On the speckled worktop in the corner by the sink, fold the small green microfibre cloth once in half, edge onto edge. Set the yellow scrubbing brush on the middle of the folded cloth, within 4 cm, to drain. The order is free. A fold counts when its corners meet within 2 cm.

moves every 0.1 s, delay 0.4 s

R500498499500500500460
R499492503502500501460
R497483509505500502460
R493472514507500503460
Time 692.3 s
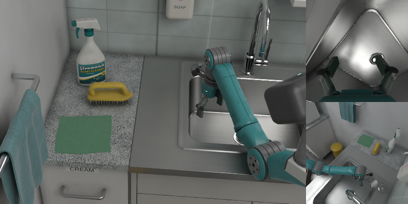C540 R562789584500600500575500566096

R487462518509499504472
R477463511509496504500
R464472498506493503500
R456482487502490503500
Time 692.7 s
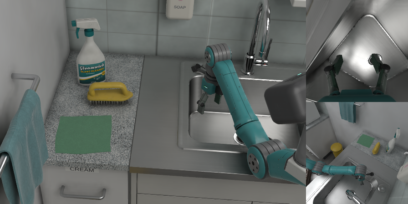C540 R560783588497600506575498566059

R454486481500489503500
R454489478500489502500
R454491476501489502500
R456491474501489503500
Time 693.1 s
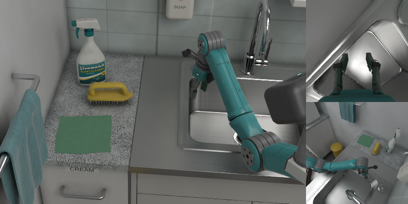C540 R545770589491599514568496573051

R457491473500489503500
R457492471500488503500
R458492470501488503500
R459493469501489504500
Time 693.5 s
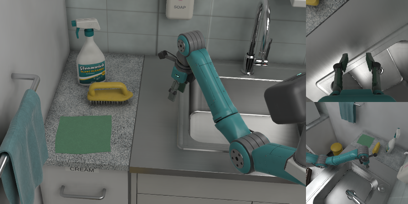C540 R525766578485598513555497584051

R459494469501489504500
R458496470500488503500
R456497471500488503500
R455498474500488503500
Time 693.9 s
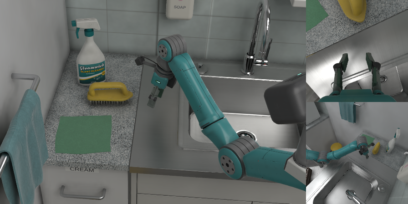C540 R506763565479597511539498592051

R455500476500488503500
R454502479500488504500
R453503481500488504500
R456503484500489503500
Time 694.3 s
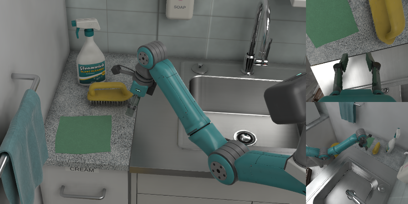C540 R486763552473596507522499598051

R461503486500490503500
R470502489500492503500
R478501492501495502500
R488500496501497501500
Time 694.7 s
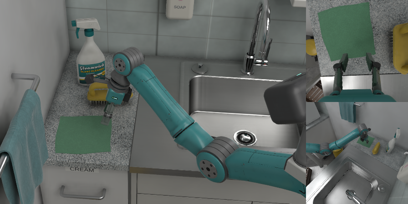C540 R465765543469595501503500600051

R496500498500499501500
hold
hold
hold
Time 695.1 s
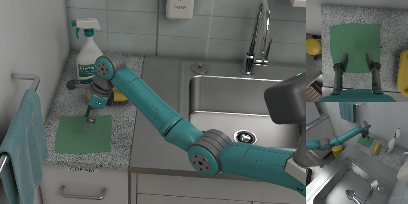C540 R455766540467594498494500600051

hold
R502498500
R503497500
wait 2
R501498499
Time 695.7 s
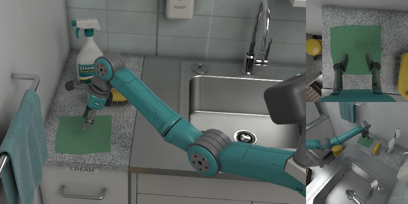C540 R455766540466594498494500600051

hold
R500499499
R498506501
R497513502
R496517502
R495518502
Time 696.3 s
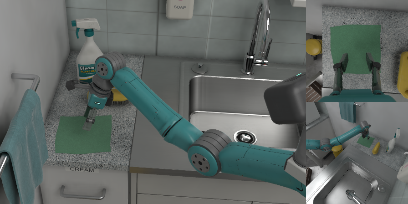C540 R455766540466594498494500600051

R496515502
R497511501500499500500
R499505500
hold
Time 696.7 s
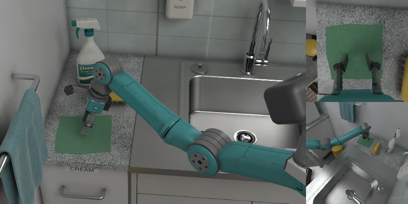C540 R453773541466594498494500600051

hold
R501502493500502500500
R500501485500503500500
R500500479500504500500
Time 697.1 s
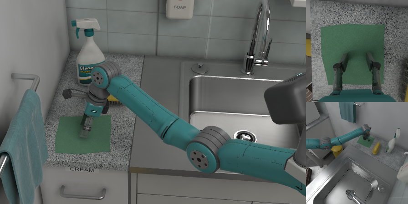C540 R452776541466594498493500600051

R500500477500505500500
R499500476500505500500
R500500477500505500500
R500500481500504500500
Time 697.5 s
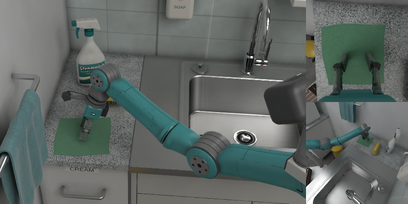C540 R451776536466594499498500600051

R500499485500503500514
R501490490501501500500
R501480492504500500500
R500481488510499500500
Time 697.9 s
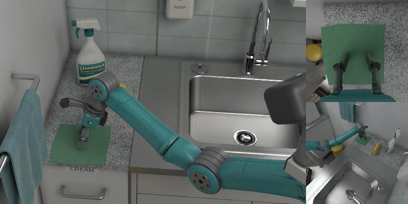C540 R451776527466594502505500600050

R500489482515499500500
R501493479517500500500
R501494478518500500500
R500494478519499500500
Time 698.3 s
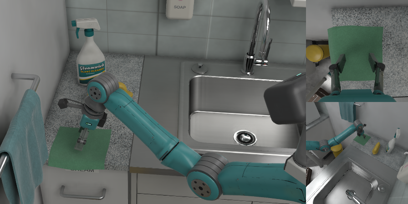C540 R451770523466593509505492600065

R500494478519499500500
R501496479519500499500
R501498481518500499500
R501499482518499500500
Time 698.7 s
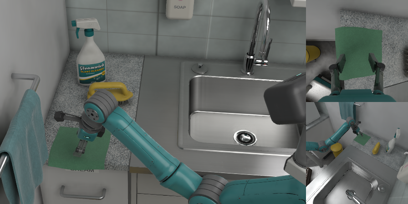C540 R451768514465587534505465594065

R502501483519499500500
R502503485519499500500
R502505487519500500500
R503507489519500500500
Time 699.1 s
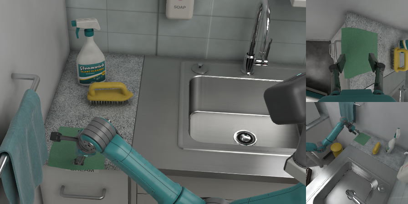C540 R451767505465574557504440580065

R502508489519499500500
R502509490518499500500
R503509491518500500500
R503508492517499499500
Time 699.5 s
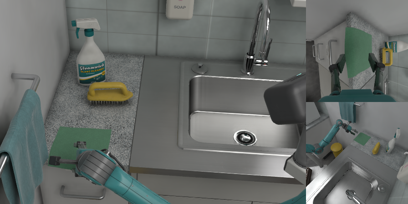C540 R452770499464555576503420560065

R503507493515499499500
R503505494511500500500
R502503496507500500500
R502501498504499500500
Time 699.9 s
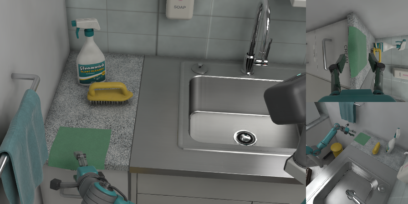C540 R452774495463533587502407536065

hold
hold
hold
R499500505
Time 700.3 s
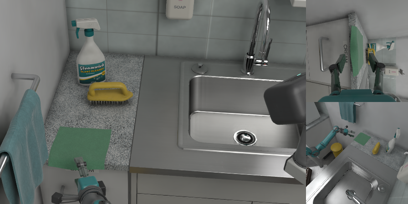C540 R453776493463522590501403524065

R496501511500501501500
R495502513
R496502513
R497502512
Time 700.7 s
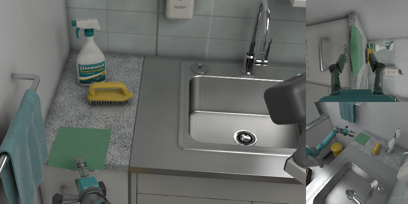C540 R453776494462522590501403524065

R497500509
R499500505
hold
hold
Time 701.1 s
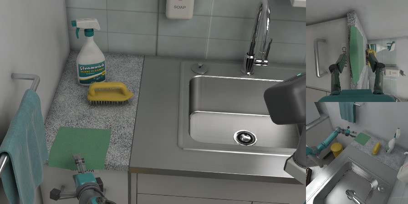C540 R450778500463522590502403524065

R501498500500500500460
R501498500500500500460
R501498500500500500460
R501498499500500500460
R501499499500500500460
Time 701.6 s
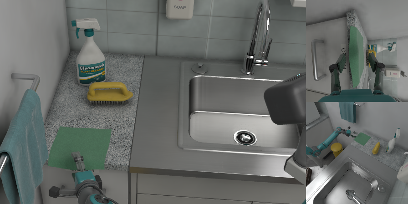C540 R450778501463522590502403524065

R501499500500500500472
hold
hold
hold
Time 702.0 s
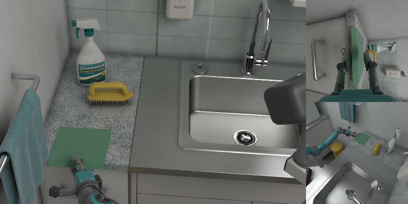C540 R450778501463522590502403524024

hold
R501498500499500500500
R501495500496500501500
R501491501492500501500
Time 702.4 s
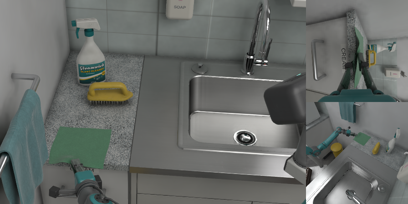C540 R450778501463522590502403524002

R502489503488501501500
R502488504485501501500
R501487504484500501500
R501488505485499501500
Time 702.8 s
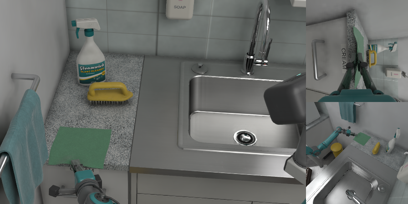C540 R449777501463525589502404528002

R501488506485500502500
R502488505484500502500
R502488506484500501500
R502489506485500501500
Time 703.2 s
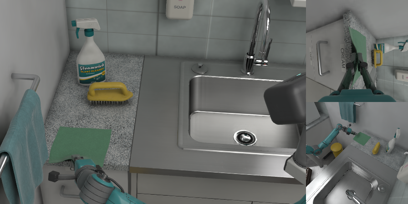C540 R450773503463544582504413549002

R502488507485500501500
R502489508485500501500
R502489509484500501500
R502490509484499502500
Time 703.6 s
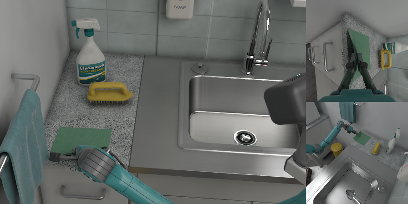C540 R450768506462561569505426567002

R502491510485499502500
R502492511485500501500
R502492511485500501500
R503493512484500501500
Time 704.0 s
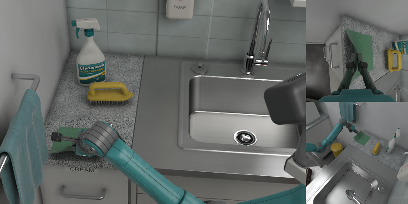C540 R450764510461575553506444583002

R503493513484500501500
R502494514485500502500
R502496515485500502500
R503497517485500501500
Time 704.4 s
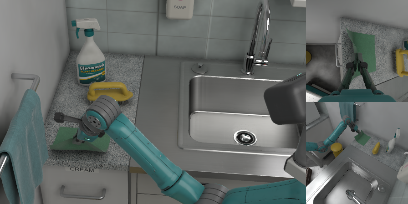C540 R451761515459584535507465593002

R504497518485500501500
R503498518485500502500
R503500519485499502500
R503502521485499502500
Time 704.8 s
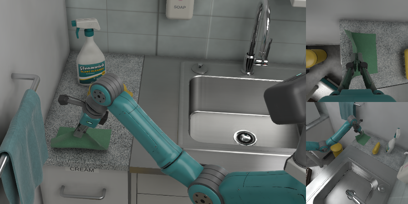C540 R451760522458590514507488599002

R504507524485500502500
R504512526486500502500
R504517524488500501500
R503519520492501501500
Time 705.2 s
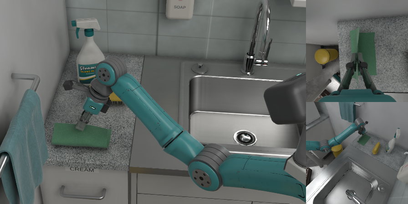C540 R452760530457590493506511599002

R502518514496501501500
R502515509498500500500
R502509505
hold
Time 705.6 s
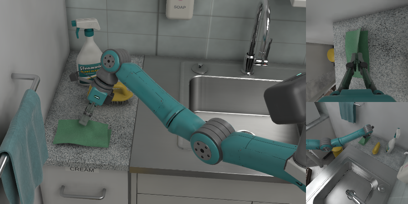C540 R453767541455586474506531595002

hold
hold
hold
hold
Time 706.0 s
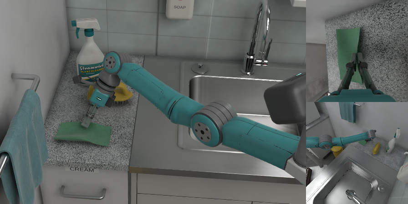C540 R453773545455585472506534594002

R501498498
R500498497
hold
R501498498
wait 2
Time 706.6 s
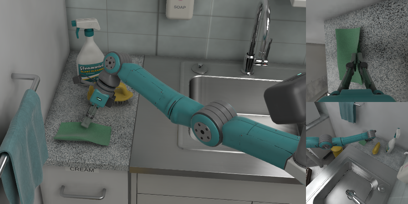C540 R453773545455585472506534594002

R502498499500500500518
hold
hold
hold
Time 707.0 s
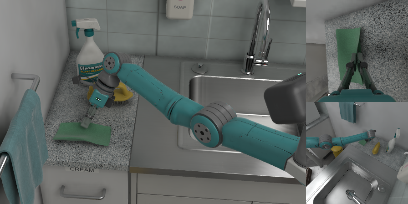C540 R453773544455585472506534594002

hold
hold
R502495499
R504486501
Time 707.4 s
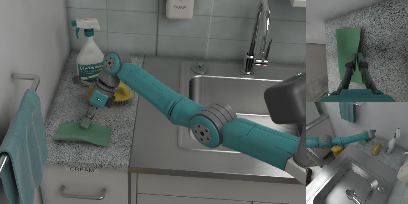C540 R453773544455585472506534594018

R508477505501500500524
R512473513505498500500
R515474520509497500500
R517477526513496500500
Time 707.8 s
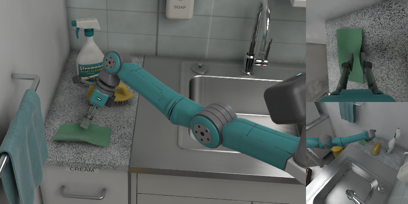C540 R453770545455585472506534594020

R519480529515495499500
R519482531515496499500
R518483531516496500500
R518485531516495500500
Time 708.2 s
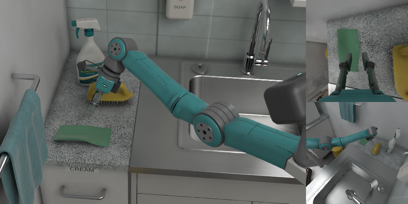C540 R459759554456588482502521598044

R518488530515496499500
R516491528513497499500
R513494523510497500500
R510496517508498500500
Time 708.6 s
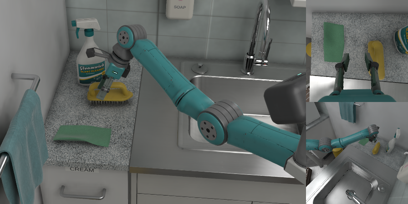C540 R467752568457590500495498600044

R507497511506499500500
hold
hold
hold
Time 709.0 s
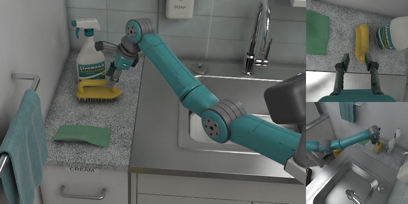C540 R473750579457589513491482598044

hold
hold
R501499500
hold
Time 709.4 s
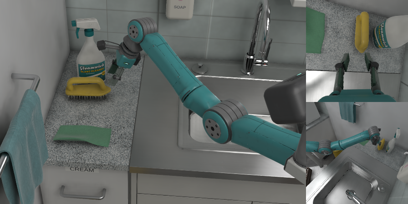C540 R473750580457589514490480597044

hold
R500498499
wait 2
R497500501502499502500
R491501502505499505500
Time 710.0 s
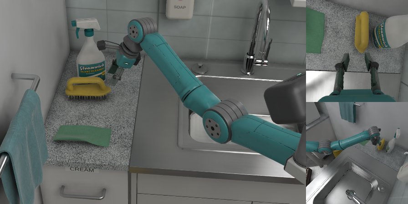C540 R473750580457589514490480597044

R485503503508499508500
R480504505511498511500
R478505506512498512500
R478504506512498512500
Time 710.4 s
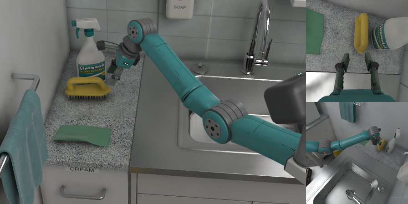C540 R471750581454587517490476597044

R479504506511499512500
R481506506509499510500
R481509507506499506500
R482513508503500503500
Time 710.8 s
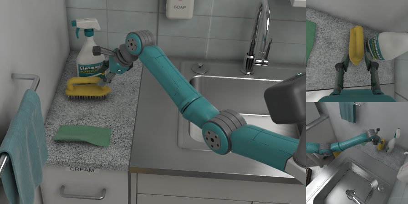C540 R461753584439574529493459591044

R484513507
R488511506
R494505503
R499501501
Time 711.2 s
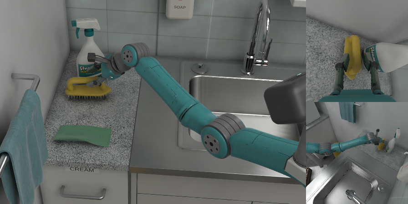C540 R452758587432565534496450587044

hold
R502498499500500500465
hold
hold
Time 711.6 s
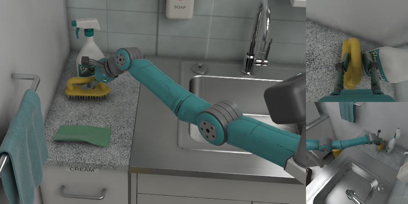C540 R448762589432565535497450587044

hold
hold
R501498499
hold
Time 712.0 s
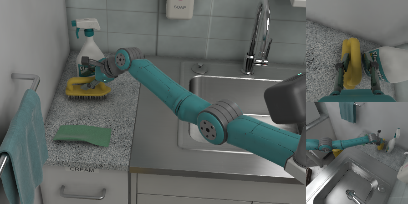C540 R448761589432565535497450587033

R501492498
R501485496
R501483496
R501485496
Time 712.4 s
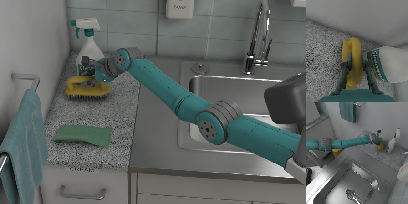C540 R448761589432565535497450587025

R501489497
hold
hold
R500496488500500501500
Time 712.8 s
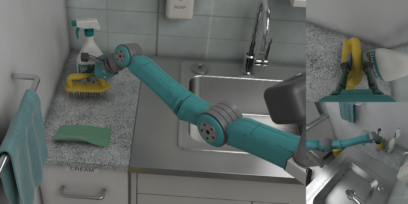C540 R448756588432565535497450587025

R500495475500501501500
R500496463501502502500
R501496454501503502500
R502498449500503502500
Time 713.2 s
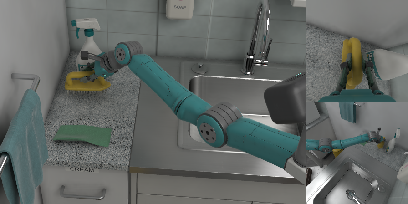C540 R448754586432565534497450587025

R502499448501503502500
R503499448501503503500
R503499448500503502500
R503499452500503502500
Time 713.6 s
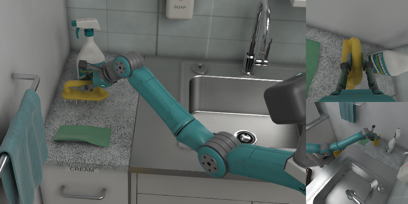C540 R449753567432563538502450586025

R502500457501502502500
R502505469501501501500
R502511481500501501500
R501514490
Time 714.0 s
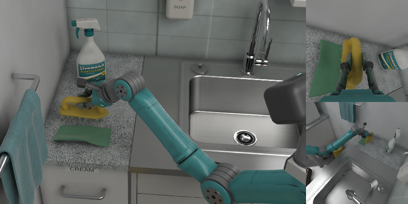C540 R450753545432560542508449586025

R501512496
R501507499
hold
hold
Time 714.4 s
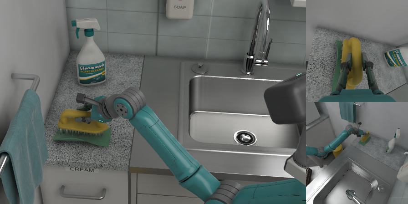C540 R451758536432559543510448585025

R501500499
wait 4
R501498499500500500500
hold
hold
hold
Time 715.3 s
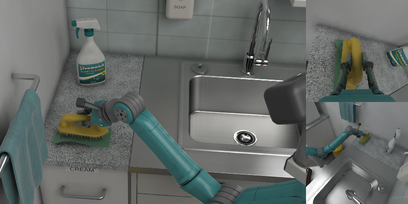C540 R451760535432559543509448585025

hold
R501499500500500500521
hold
hold
R501498499500500501500
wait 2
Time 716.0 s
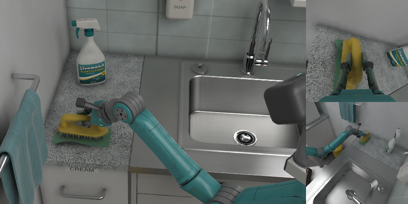C540 R451760535432559543509448585025

hold
hold
R504496498
R510492494
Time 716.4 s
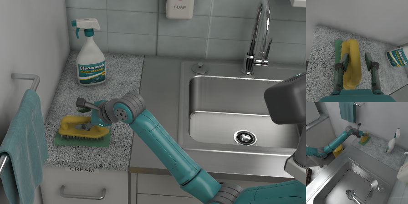C540 R451760535432559543509448585046

R515486490
R519478487
R519474488
R516475490
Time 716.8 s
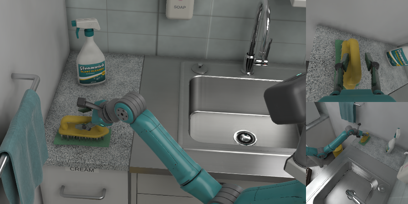C540 R453758534432559543509448585046

R512478492
R509482494
R506488496
hold
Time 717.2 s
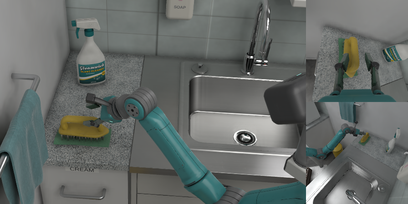C540 R460749529432559543510448585046

hold
hold
hold
hold
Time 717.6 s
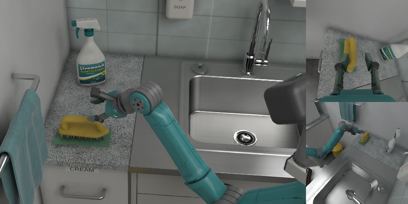C540 R463744528432559543509448585046

hold
R502498500
hold
R501499500
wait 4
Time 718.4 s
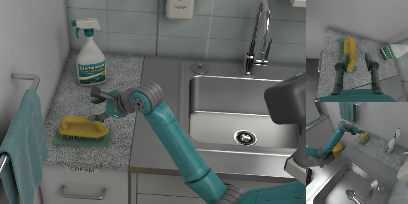C540 R463744528432559543509448585046

hold
hold
hold
hold
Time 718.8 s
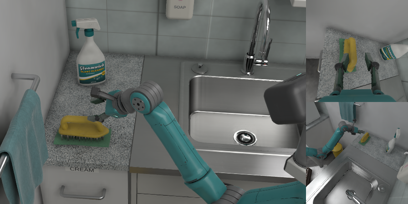C540 R463744528432559543509448585046

hold
hold
hold
hold
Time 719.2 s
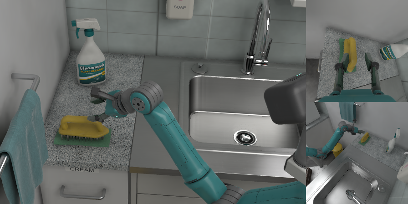C540 R463744528432559543509448585046

done
